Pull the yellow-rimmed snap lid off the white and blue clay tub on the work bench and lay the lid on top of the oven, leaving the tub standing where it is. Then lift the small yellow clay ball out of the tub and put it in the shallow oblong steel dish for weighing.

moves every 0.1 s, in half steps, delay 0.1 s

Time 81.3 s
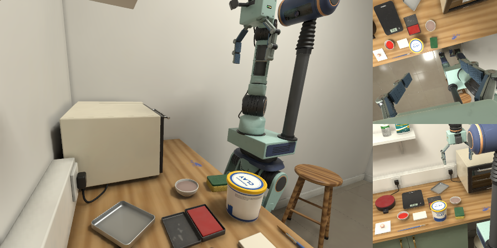C513 R553481410500600500459500591138e593435486

hold
R498506495
R493514489
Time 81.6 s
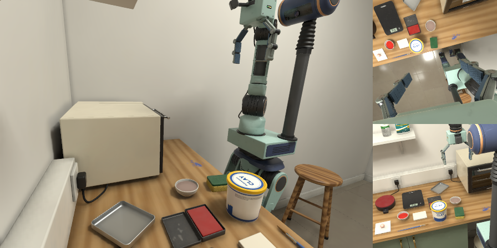C513 R553481410499600500459500591138e593435486

R488532474
R481554459
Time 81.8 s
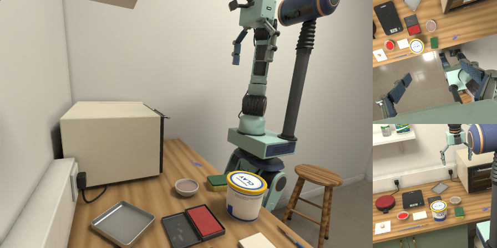C513 R552483408499600500459500591138e593435485

R480570445499500502500
R480580439498500506500
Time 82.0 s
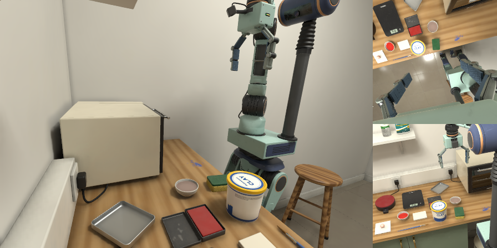C513 R550490403499600500459500591138e591435482

R485588439495500509500
R490590441494500511500
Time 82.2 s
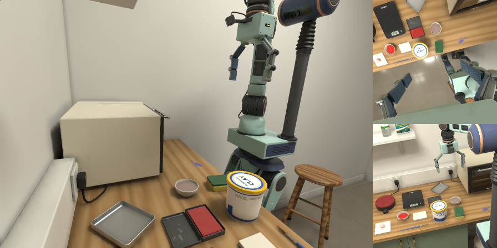C513 R548499396497600500459499591138e588436478

R494592442492500514500
R499596442492500516500
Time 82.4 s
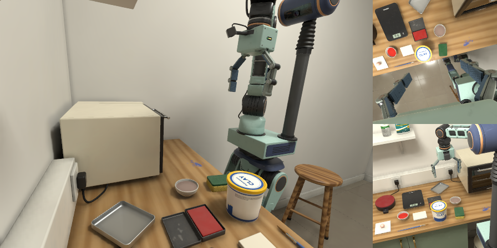C513 R547509390493600498460499591138e587436474

R505598446492500516500
R507598453491500518500
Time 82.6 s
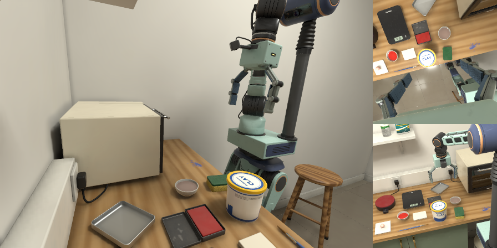C513 R548520384487599495459499591138e585437471

R509600459489500517500
R512604464490500515500
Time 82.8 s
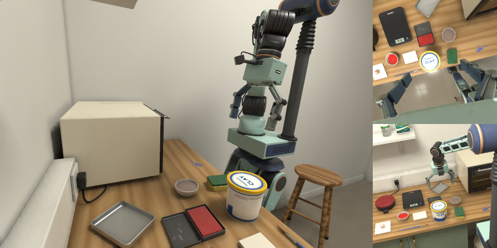C513 R548531379481598493460499591138e584437467

R510600474492500514500
R508592484492500514500
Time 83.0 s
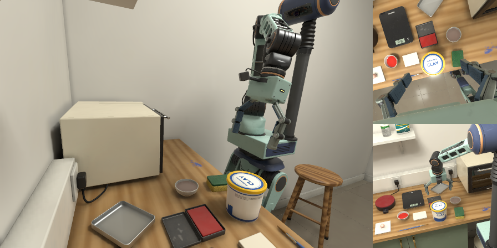C513 R550542375476597490460499592138e583438463

R505570491493500512500
R501544496495498507500
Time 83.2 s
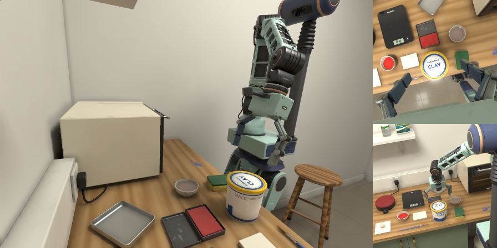C513 R551552374471595488460499592138e583440458

R501522498497498503500
R499510502
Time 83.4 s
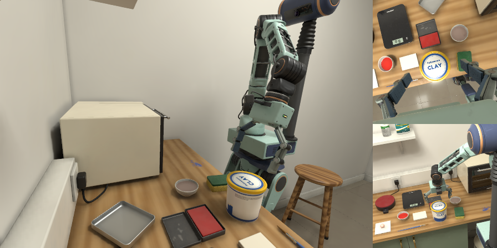C513 R551555373469594486459500591138e583440456

hold
R498500499
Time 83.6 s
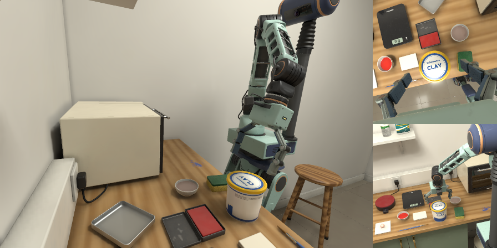C513 R551556374469594486459500591138e583440456

hold
hold
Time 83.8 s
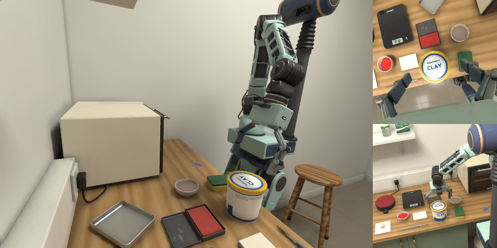C513 R550556374469594486459500591138e583440456

R501502498
R499512497
R494524493
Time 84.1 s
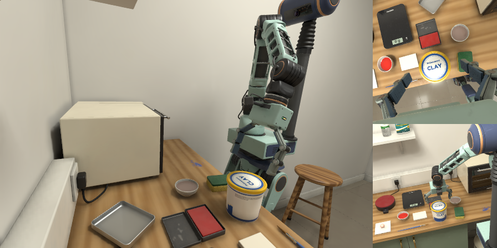C513 R550556374469594486459500591138e583440455

R491542490
R490556488
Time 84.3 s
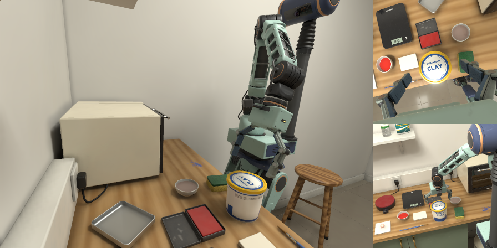C513 R550559373469594486459500591138e582441454

R492548493
R497530497
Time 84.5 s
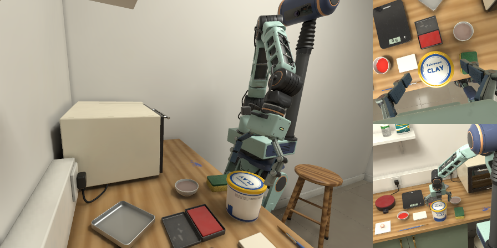C513 R549565372469594486459500591138e581443449

R500514500
R500506500
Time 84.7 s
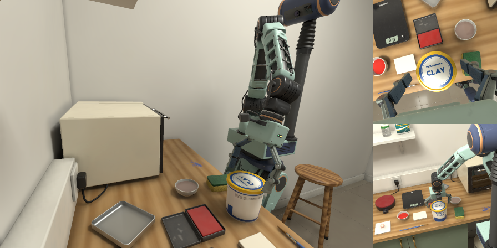C513 R548568371469594486459500591138e580444447

hold
R499500502500502500476
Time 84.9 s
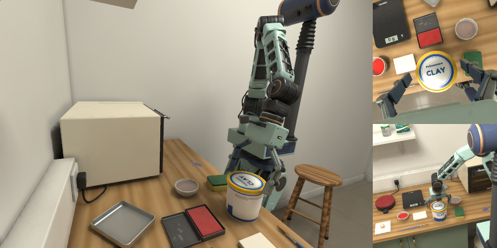C513 R548569371469594486459500591138e580445446

hold
hold
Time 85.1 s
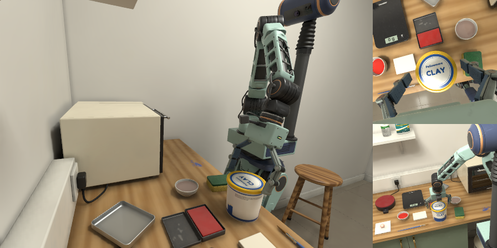C513 R548569371469594486459500591138e580445446

hold
hold
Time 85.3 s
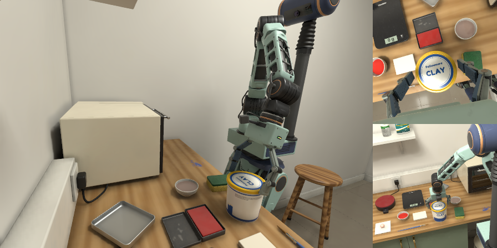C513 R548569371469594486460500592120e580445446

hold
hold
R500500500500500500495
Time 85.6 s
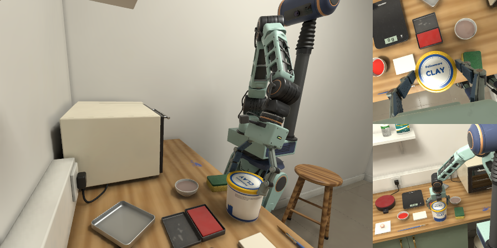C513 R548569371469594486460500592117e580445446

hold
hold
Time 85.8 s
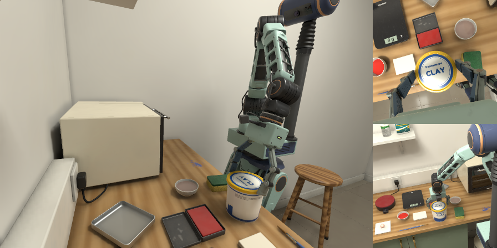C513 R548569371469594486460500592117e580445446

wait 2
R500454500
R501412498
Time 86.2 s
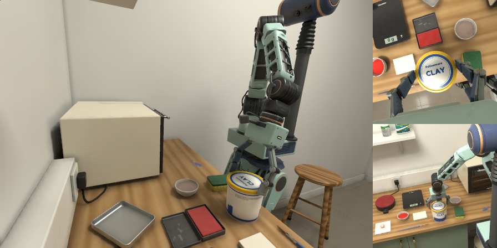C513 R548569371469594486460500592117e580445446

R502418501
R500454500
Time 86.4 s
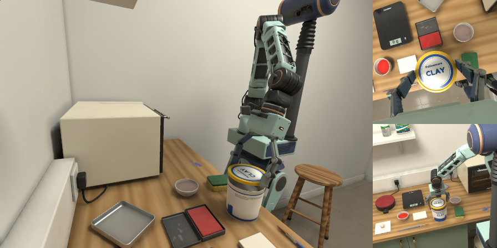C513 R548560371469594486460500592118e581442452

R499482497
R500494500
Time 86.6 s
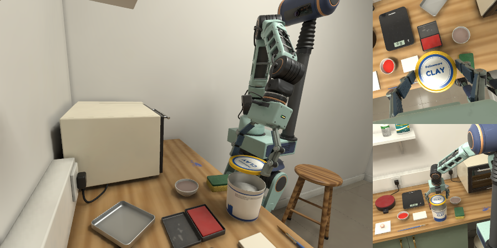C513 R548554371469594486460500592118e582441455

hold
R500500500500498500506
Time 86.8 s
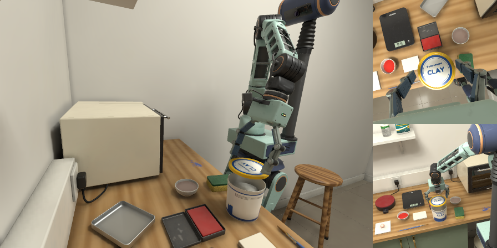C513 R548553371469594486460500592118e582441455

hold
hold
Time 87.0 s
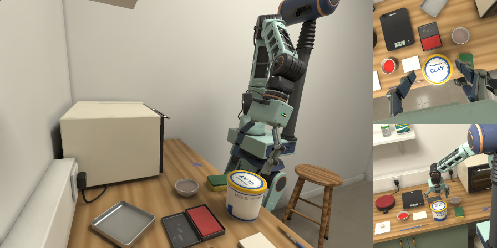C513 R548553371469594486459500591118e582441455

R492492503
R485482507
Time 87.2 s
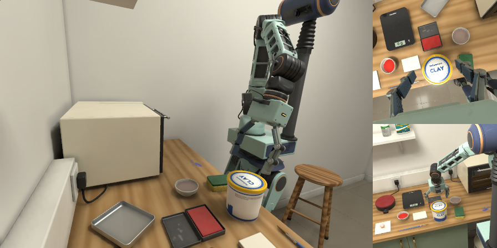C513 R548553371469594486459500591115e582441455

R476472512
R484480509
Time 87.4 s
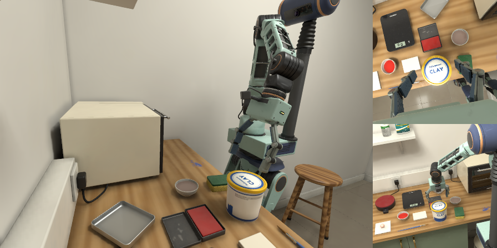C513 R547551372469594486459500591114e582440456

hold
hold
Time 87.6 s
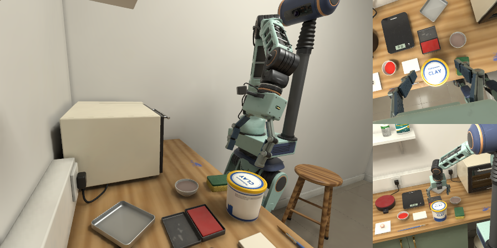C513 R545549373469594486459500591114e582440458

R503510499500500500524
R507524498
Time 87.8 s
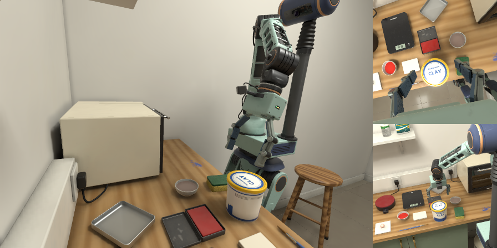C513 R545549373469594486459500591114e582440458

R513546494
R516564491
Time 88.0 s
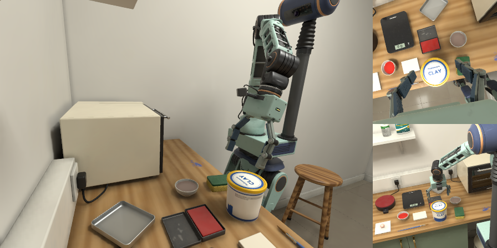C513 R545551373469594486459500591121e582440457

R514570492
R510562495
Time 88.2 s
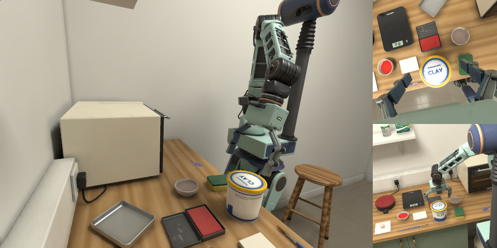C513 R547558372469594486459500591138e581442453

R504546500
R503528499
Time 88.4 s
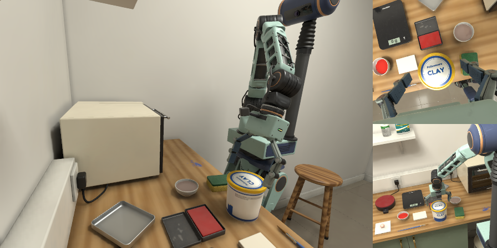C513 R548565371469594486459500591138e581443448

R500514500
hold
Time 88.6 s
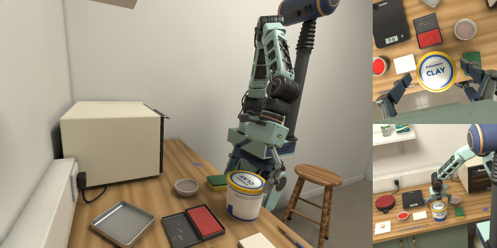C513 R548569371469594486459500591138e580444446

hold
R500500500500500500475
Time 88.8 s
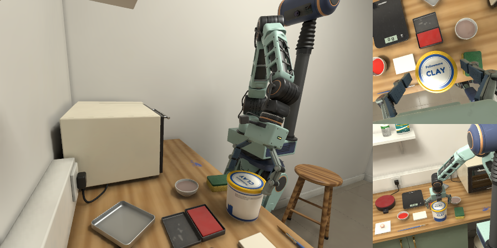C513 R548569371469594486459500591138e580445446

hold
hold
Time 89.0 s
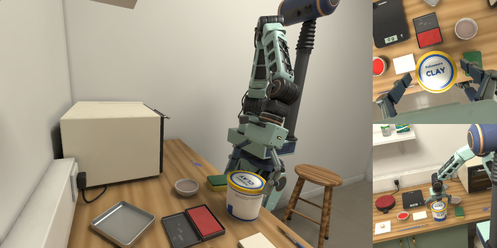C513 R548569371469594486459500591138e580444446

hold
hold
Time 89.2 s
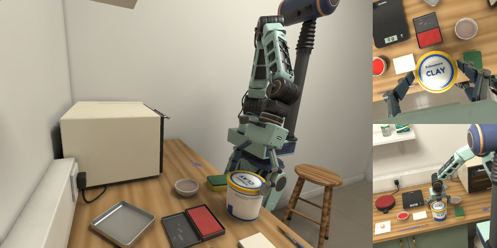C513 R548569371469594486459500591119e580445446

R500500500500500500493
hold
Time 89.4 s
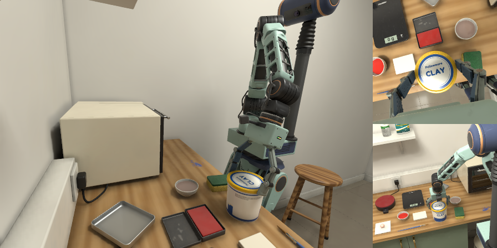C513 R548569371469594486459500591117e580445446

hold
R500454500
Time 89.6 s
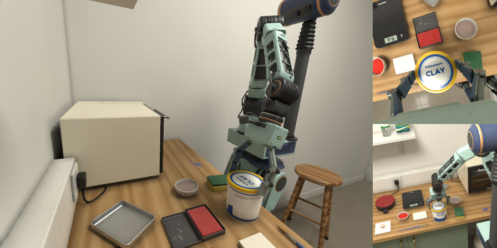C513 R548569371469594486459500591117e580445446

R500412500
R502418501
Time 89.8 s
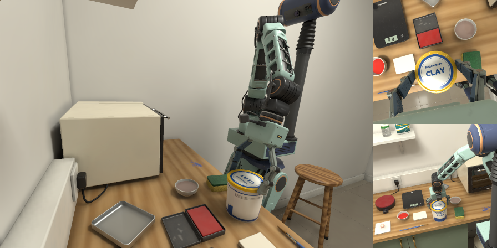C513 R548566371469594486459500591117e581443448

R500452500
R499482497
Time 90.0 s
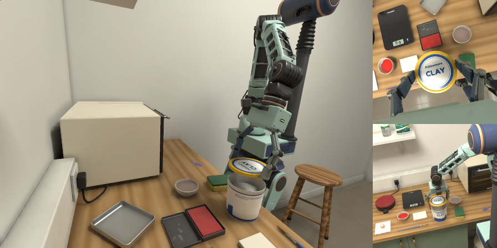C513 R548556372469594486459500591117e582441454

hold
hold
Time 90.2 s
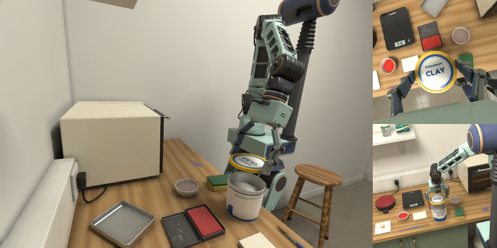C513 R548554371469594486459500591117e582441455

hold
R494492504
R485482507
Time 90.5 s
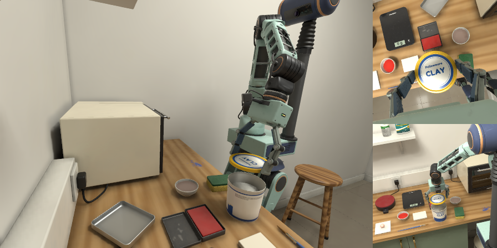C513 R548554371469594486459500591117e582441455

R471464515
R457450522
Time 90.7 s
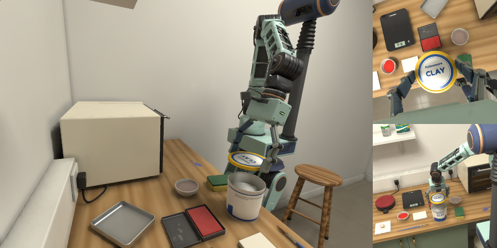C513 R547552372469594486459500591117e582440456

R444436528
R437430532
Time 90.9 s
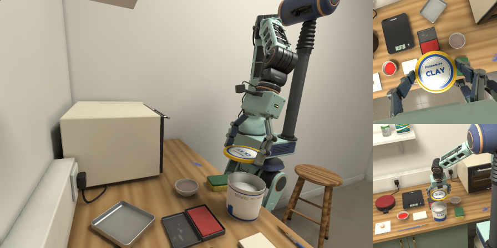C513 R542546374469594486459500591117e582439460

R431432536
R428436537
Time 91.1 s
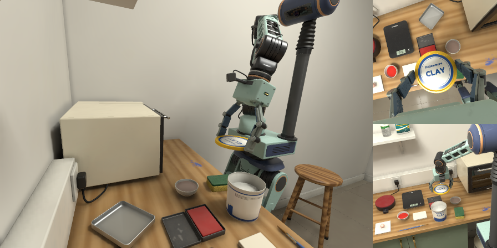C513 R535539378469594486459500591117e583438465

R424442537
R419446540
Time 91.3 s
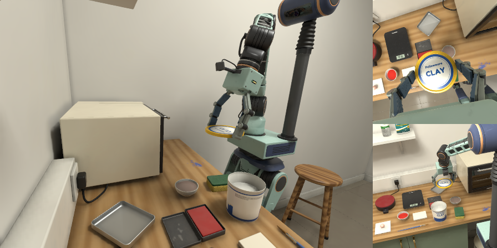C513 R528532382469594486459500591117e583437468

R415456543
R415462543
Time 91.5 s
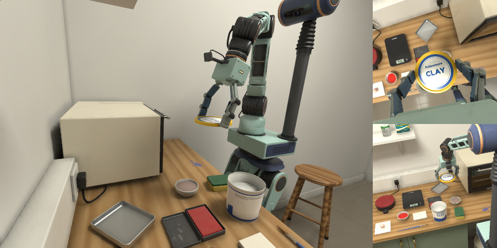C513 R519526386469594486459500591117e583437470

R413468544
R409474547
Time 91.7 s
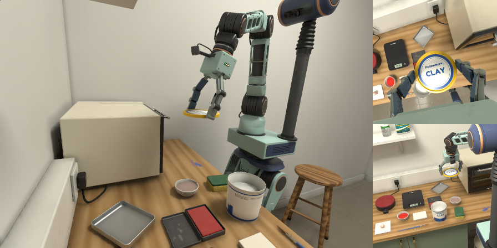C513 R510521391469594486459500591117e581437471

R410482545
R410488545
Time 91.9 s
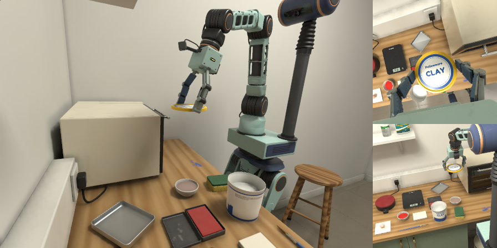C513 R500518396469594486459500591117e579437471

R408494546
R405498547
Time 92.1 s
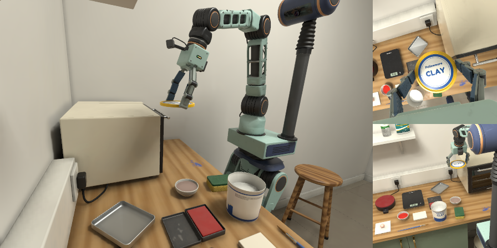C513 R490517401469594487459500591117e576438470

R405500547
R407500548497500501500
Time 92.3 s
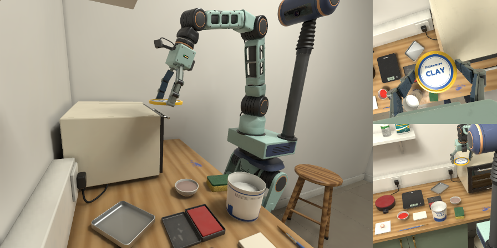C513 R479517406470594487459500591117e571439468

R408500546
R408502546
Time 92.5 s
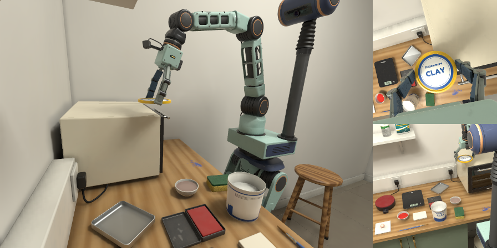C513 R469517412470594486459500591117e566441467

R413514544
R418528542
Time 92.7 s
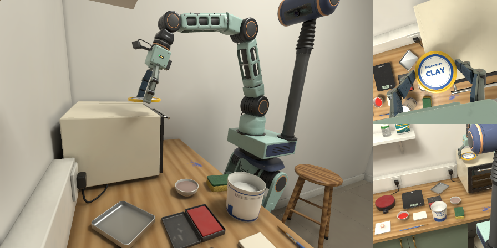C513 R459517417470594486459501591117e559443466

R442542529
R468550516
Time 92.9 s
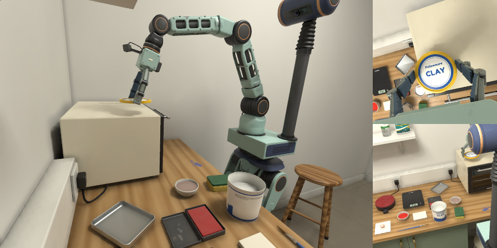C513 R450520421470594486459500591117e552446465

R489542507
R497526501
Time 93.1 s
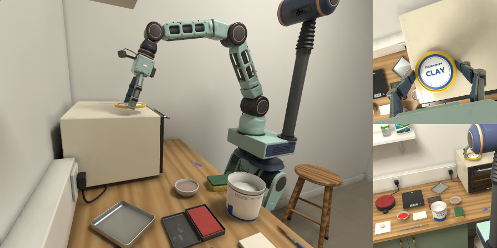C513 R446525423470594486459500591117e549448465

R500512500
R500506500500500500521
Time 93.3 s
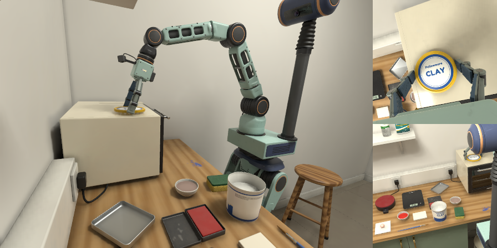C513 R445529424469594486459500591117e549449465

hold
hold
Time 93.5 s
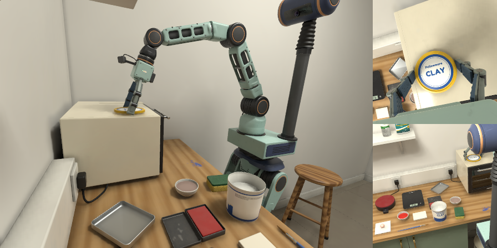C513 R445529424469594486459500591120e549449464

hold
hold
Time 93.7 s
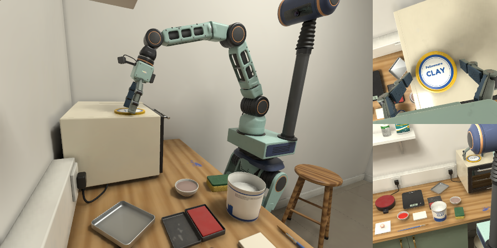C513 R445529424469594486459500591138e549449465

hold
R504488501
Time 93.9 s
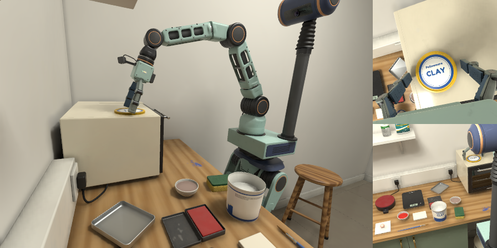C513 R445529424469594486459500591138e549449465

R508474501
R522456498
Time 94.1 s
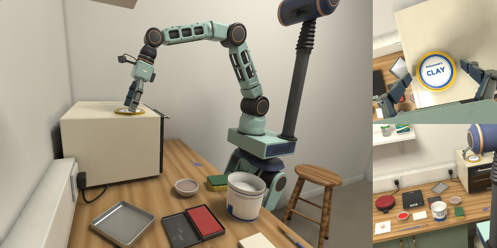C513 R446528424469594486459500591138e549448465

R538444491
R562452477
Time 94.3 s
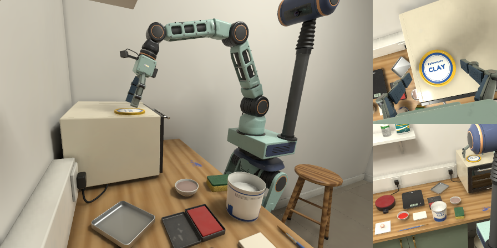C513 R449522423469594486459500591138e551447465

R581472462501500498493
R591488453503500497500
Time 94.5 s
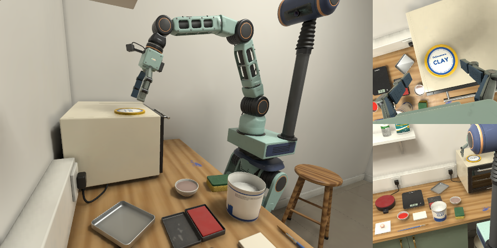C513 R456518420469594486459500591138e557444466

R591496451504500495479
R594500450503500493500
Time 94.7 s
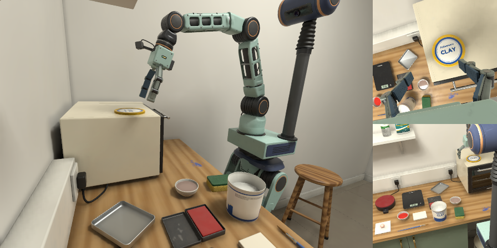C513 R466517415470594487459500591129e563442467

R594502450504500491477
R592502449504500489500
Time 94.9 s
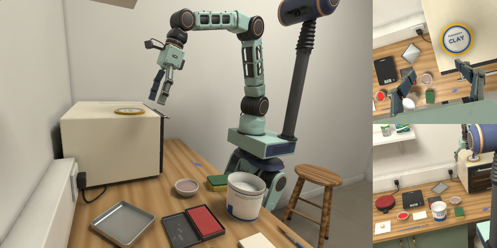C513 R477517410472595488460500591114e568440468

R594504450504500489478
R591508451504500489500
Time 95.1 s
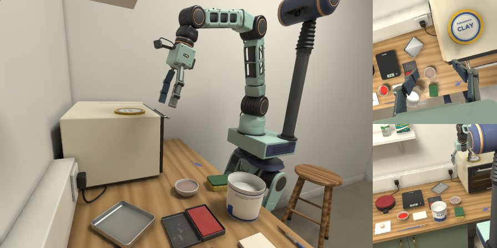C513 R487517404475596489460500591101e571439467

R591514451504500489477
R591522453504500489500
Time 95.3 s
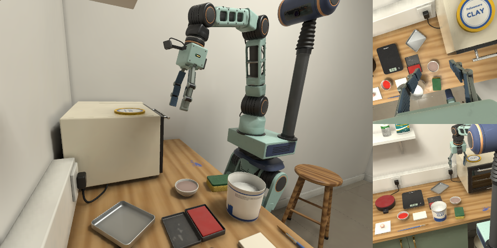C513 R497518399479597491460500592087e573439467

R591530453505498487477
R586536453505500487500
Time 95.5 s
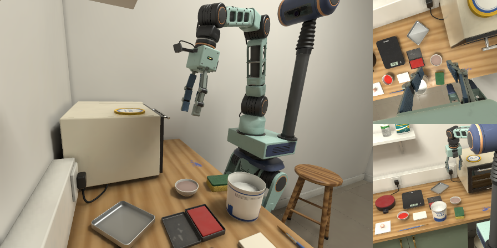C513 R507521394483598493460500592072e575439466

R583546455504500489480
R579552460504500489500
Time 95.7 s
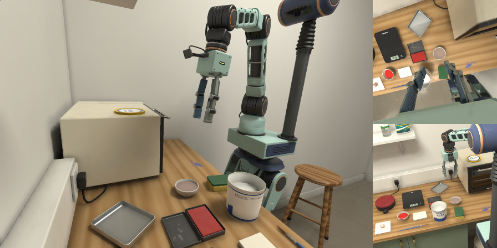C513 R516525388487599495460500592058e575439464

R577558461504500489500
R572566463504500491500
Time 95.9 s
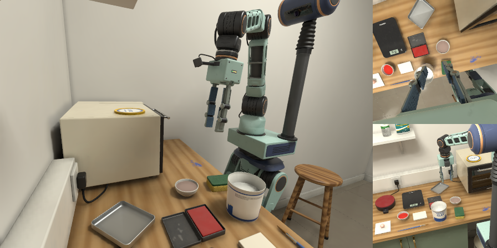C513 R525531384491600496460500592048e575440461

R569572464504500491500
R566576467504500491500
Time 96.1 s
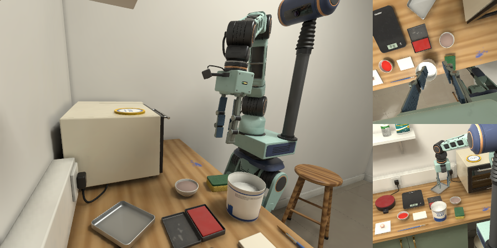C513 R533539380494600498460499592048e575441458

R559578469501498492500
R552572475500498494500
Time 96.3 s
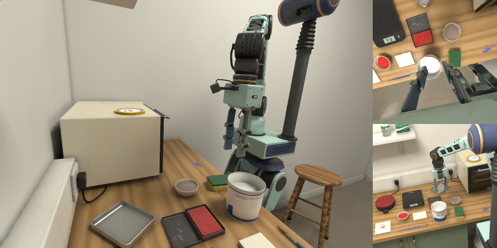C513 R540547376498600500460499592048e573443453

R545562478
R530542483
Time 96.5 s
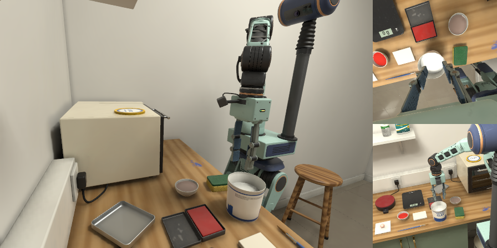C513 R546555374500600500459500591048e573445449

R518524492
R508510497
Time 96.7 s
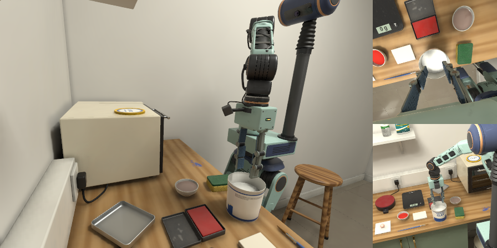C513 R549559372500600500459500591048e572446446

R503504499
hold
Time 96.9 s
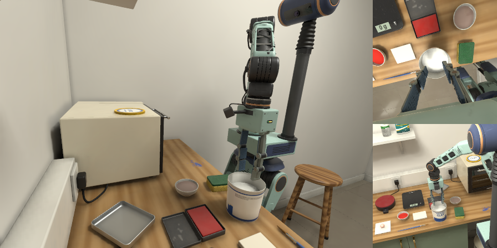C513 R549560372500600500459500591048e573446445

hold
R500498500
hold
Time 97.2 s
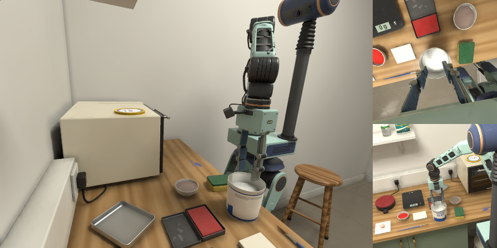C513 R549560372500600500459500591048e573446445

R500502500
R500510500
R500520500
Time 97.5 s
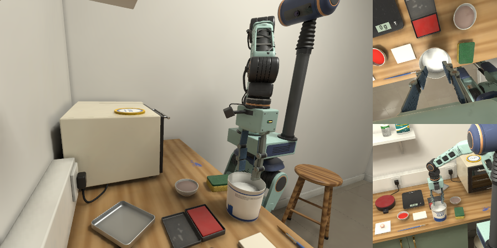C513 R549560372500600500459500591048e573446445

R500538500
R500556500
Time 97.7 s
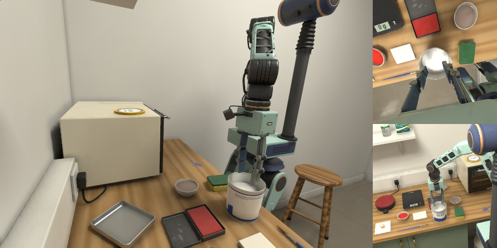C513 R549562372500600500459500591048e572447445

R498572499
R498576499500502500500
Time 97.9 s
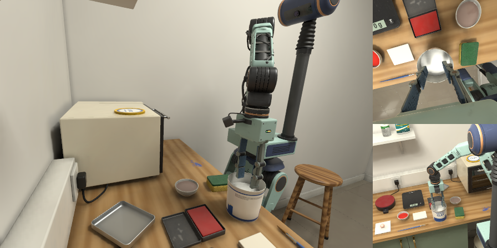C513 R549568372500600500459500591048e571448442

R499566502
R502552501
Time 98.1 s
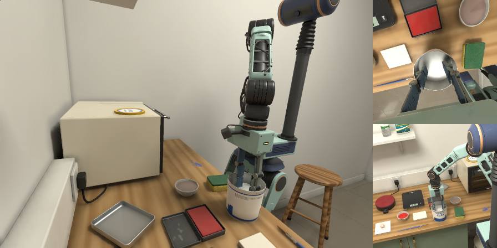C513 R549577372500600500459500591048e569451438

R502540501
R500534500
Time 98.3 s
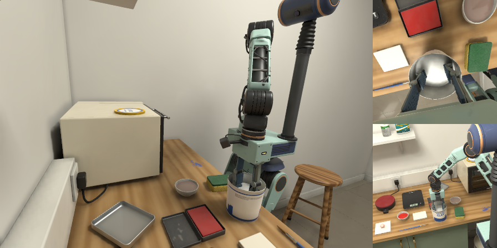C513 R549582372500600500460500592048e568454435

R500526500
R500520500
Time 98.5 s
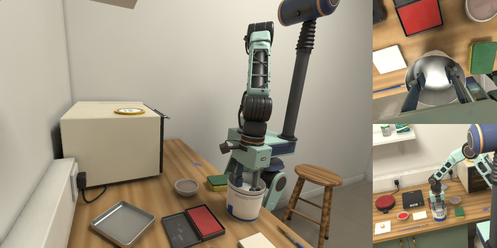C513 R549586372500600500460500592048e567455433

R500510500
R500504500
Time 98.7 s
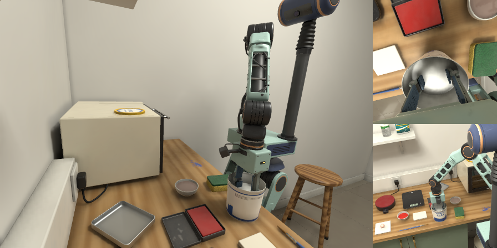C513 R549589372500600500460500592048e567456432

hold
hold
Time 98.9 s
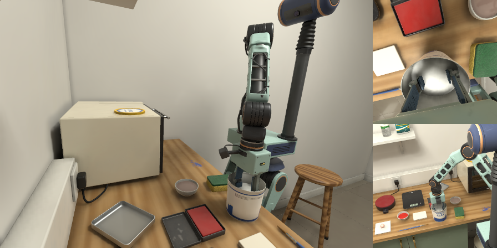C513 R549589372500600500460500592048e567456432

R500500500500500500483
hold
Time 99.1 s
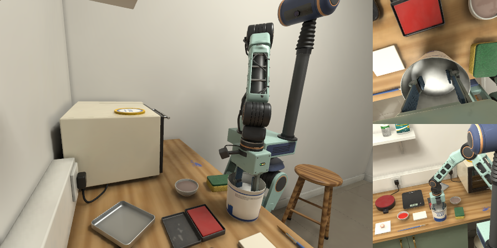C513 R549589372500600500460500592048e567456432

hold
hold
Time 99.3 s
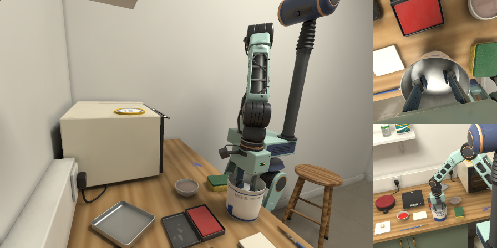C513 R549589372500600500460500592032e567456432

R500500500500500500497
hold
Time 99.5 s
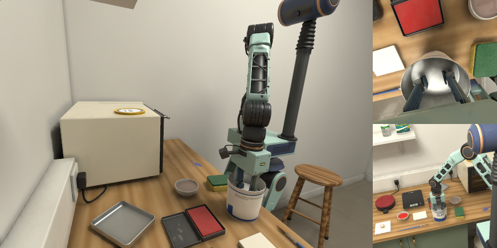C513 R549589372500600500460500592032e567456432

hold
R500488500500500500496
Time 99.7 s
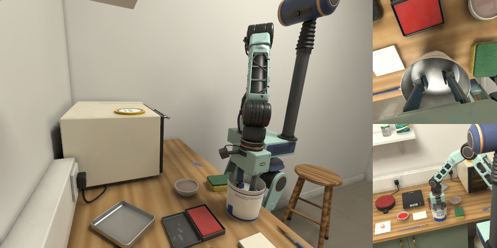C513 R549589372500600500460500592031e567456432

R500472500500500500508
R500444500
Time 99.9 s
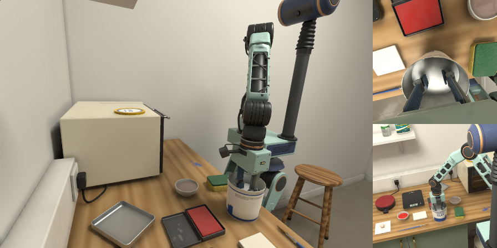C513 R549588372500600500460500592031e567456432

R500422500
R500404500
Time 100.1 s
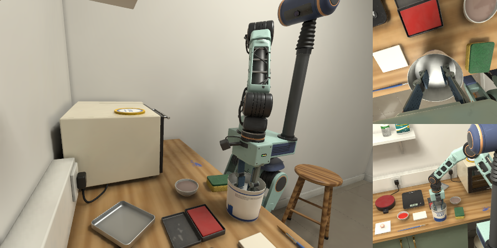C513 R549580372500600499460500592032e568454435

R498396499
R493400497
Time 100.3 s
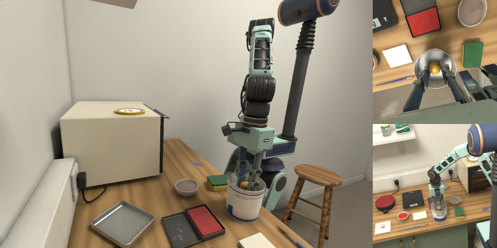C513 R549569372500600499460500592032e570450440

R486418497
R480448497
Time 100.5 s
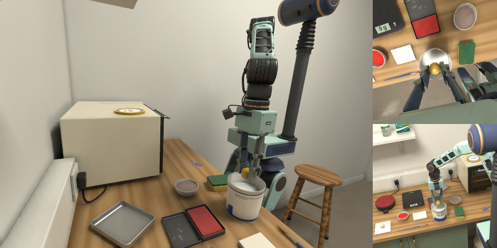C513 R548559372500600499460500592032e572447445

R478474496
R486492497
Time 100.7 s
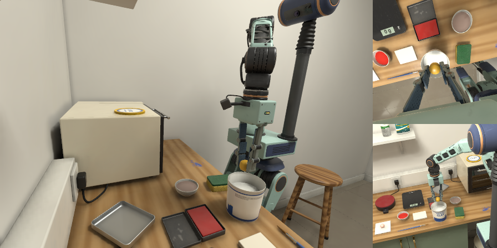C513 R546554371500600500460500592032e572446447

hold
hold
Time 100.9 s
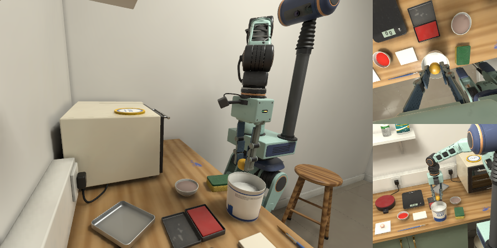C513 R545553371500600500460500592032e572446447

R488502498499498502500
R474500495499498504500
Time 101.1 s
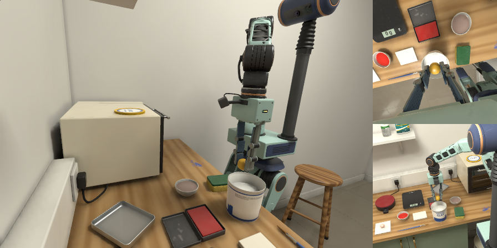C513 R545553371500600500460500591032e572446447

R452500490499500504500
R435500486498502506500
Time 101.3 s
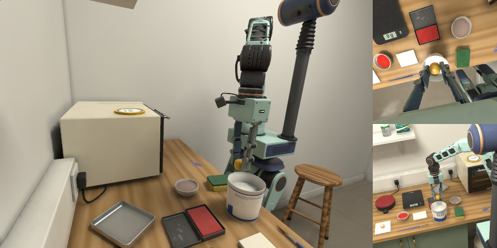C513 R541553370498600499459500591032e571446446

R415502481495500507500
R405502479495500507500
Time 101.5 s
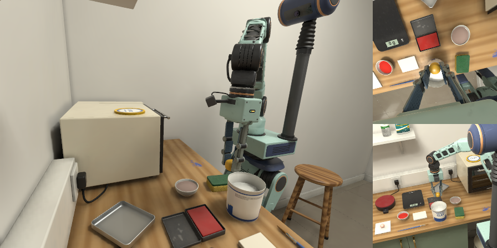C513 R533553368496600499460500591032e569448444

R396504480495500509500
R396508480496500509500
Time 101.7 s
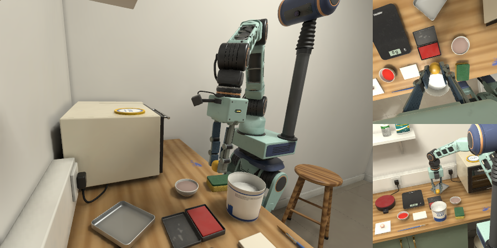C513 R522554366494600497459500591032e565450442

R399514479496500509500
R401520480495500509500
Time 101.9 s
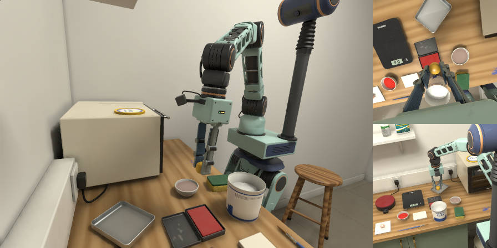C513 R511555364491600496459500591032e561454439

R403528480494500511500
R405532481494500511500
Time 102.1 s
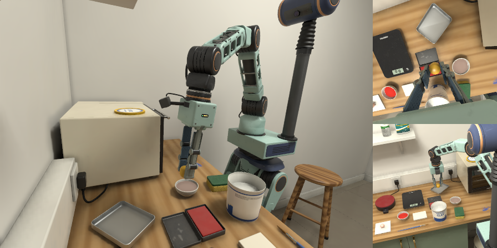C513 R500557362488599495459500591032e556458436

R410540479496500509500
R412546479496500509500
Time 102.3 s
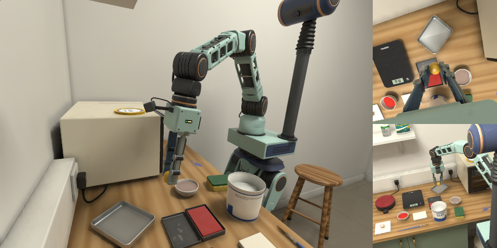C513 R490561360485599493459500591032e551463433

R413556482495500509500
R418558484495500509500
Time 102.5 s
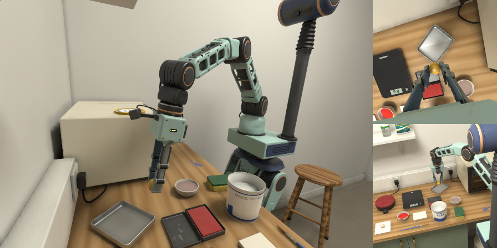C513 R480567357482598492459500591032e546469430

R430556486495500507500
R443550487497500507500
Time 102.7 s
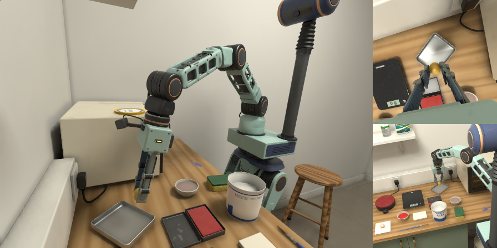C513 R472573356480597491459500591032e541477428

R462538492498500506500
R479524494
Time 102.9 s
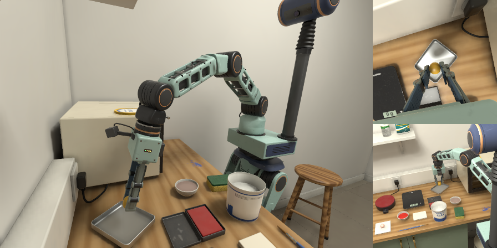C513 R466578355478597490459500591032e538483426

R491510496
hold
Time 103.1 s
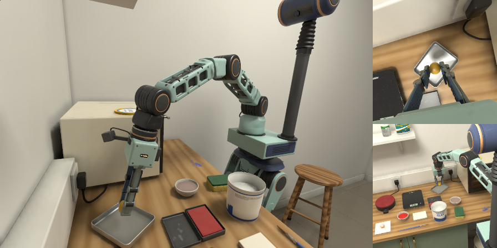C513 R464580354477597490459500591032e536486425

hold
hold
R502508501
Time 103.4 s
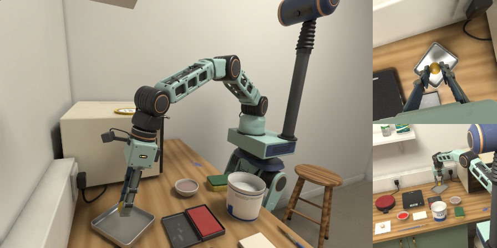C513 R464581354477597490459500591032e536486425

R502518501
R500530500
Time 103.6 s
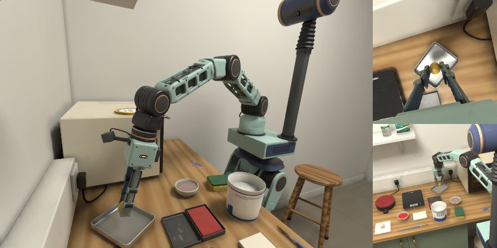C513 R464581354477597490459500591032e536486425

R501534498
R501528498
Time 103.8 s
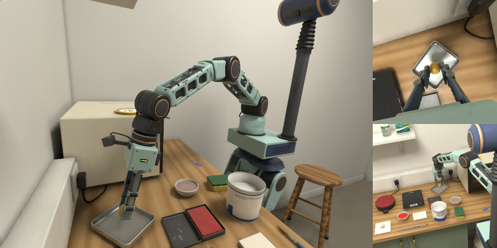C513 R464584354477597490459500591032e536488424

R500518500499500502500
R500510500
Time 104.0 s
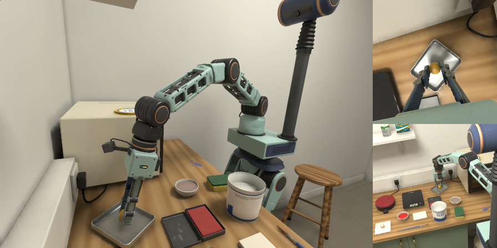C513 R464588354477597490459500591032e535489424

R500504500500500500523
hold
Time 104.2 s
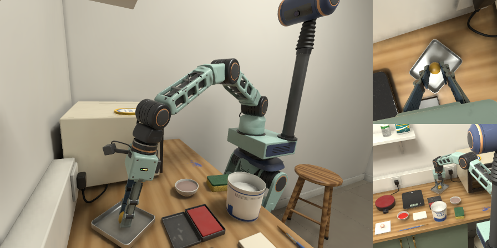C513 R464589354476596489459500591032e535489424

hold
hold
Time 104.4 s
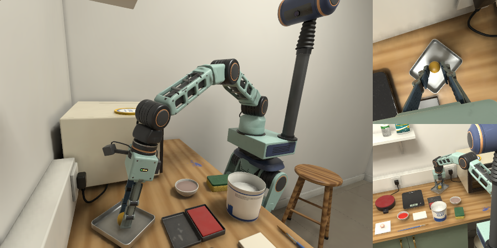C513 R464589354476597490459500591041e535490423

hold
hold
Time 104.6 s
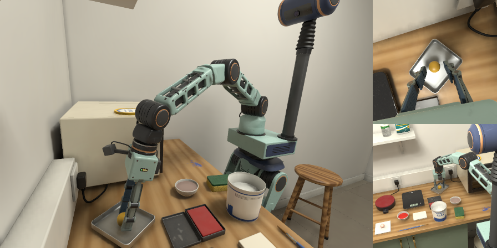C513 R464589354476597490459500591055e535490423

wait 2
R500490500
R500476500500500500517
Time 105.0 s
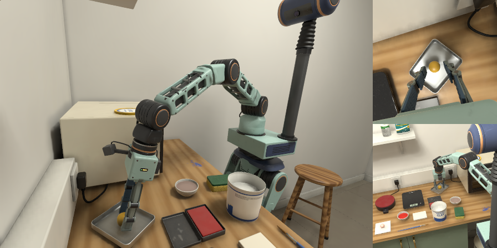C513 R464589354476597490459500591055e535490423

R506452502
R511432504500500500539
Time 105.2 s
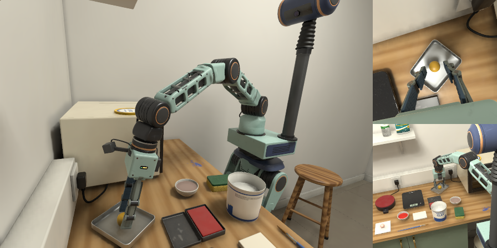C513 R464587354476597490459500591055e536488424

R522414508
R531410514500500500540
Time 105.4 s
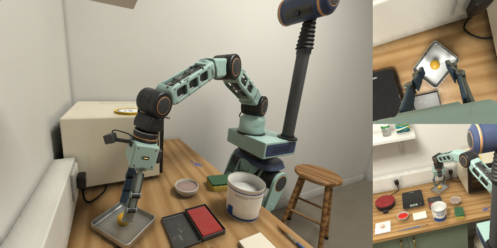C513 R465579355476597489459500591073e537484425

R537416516500500500529
R535432515501500498537
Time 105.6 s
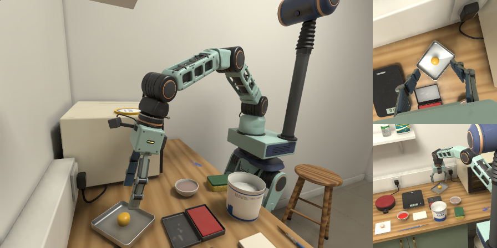C513 R469569356476596489459500591101e541477428

R525454512
R516472508
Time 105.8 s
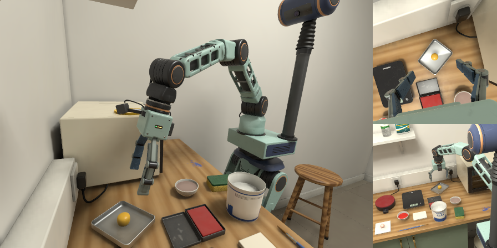C513 R473561358476596489459500591128e544471431

R507488503
hold
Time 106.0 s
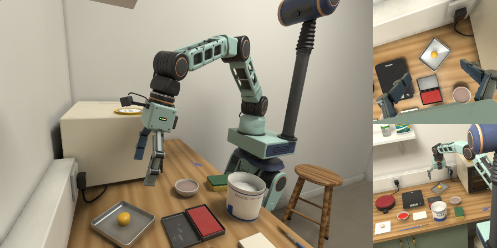C513 R474558359476597489459500591138e545468432

hold
hold
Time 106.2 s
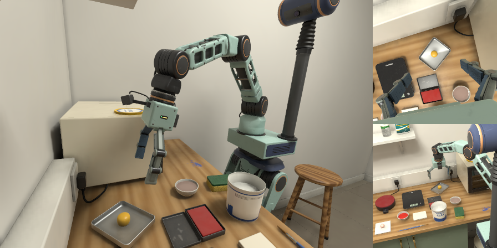C513 R475558359477597489459500591138e546468432

hold
hold
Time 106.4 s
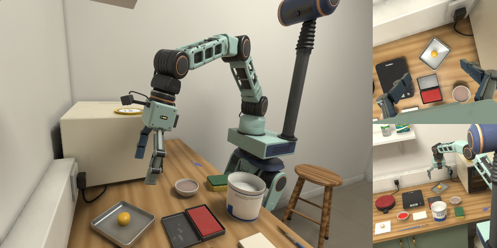C513 R475558359477597489459500591138e546468432

hold
hold
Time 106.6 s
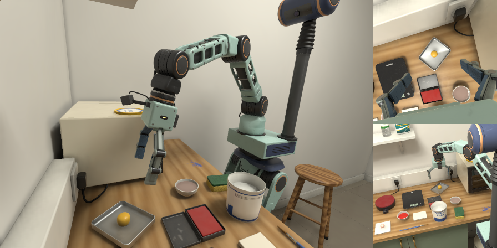C513 R475558359477597489459500591138e545468432

hold
hold
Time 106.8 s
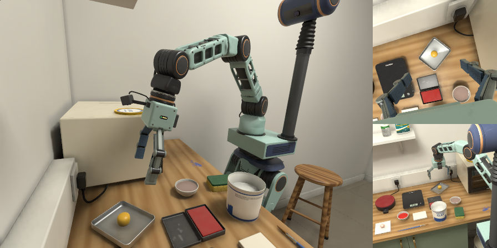C513 R475558359477597489459500591138e545468432

hold
hold
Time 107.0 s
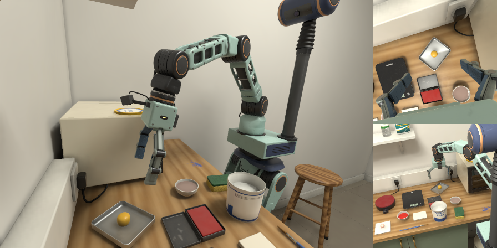C513 R475558359477597489459500591138e545468432

done
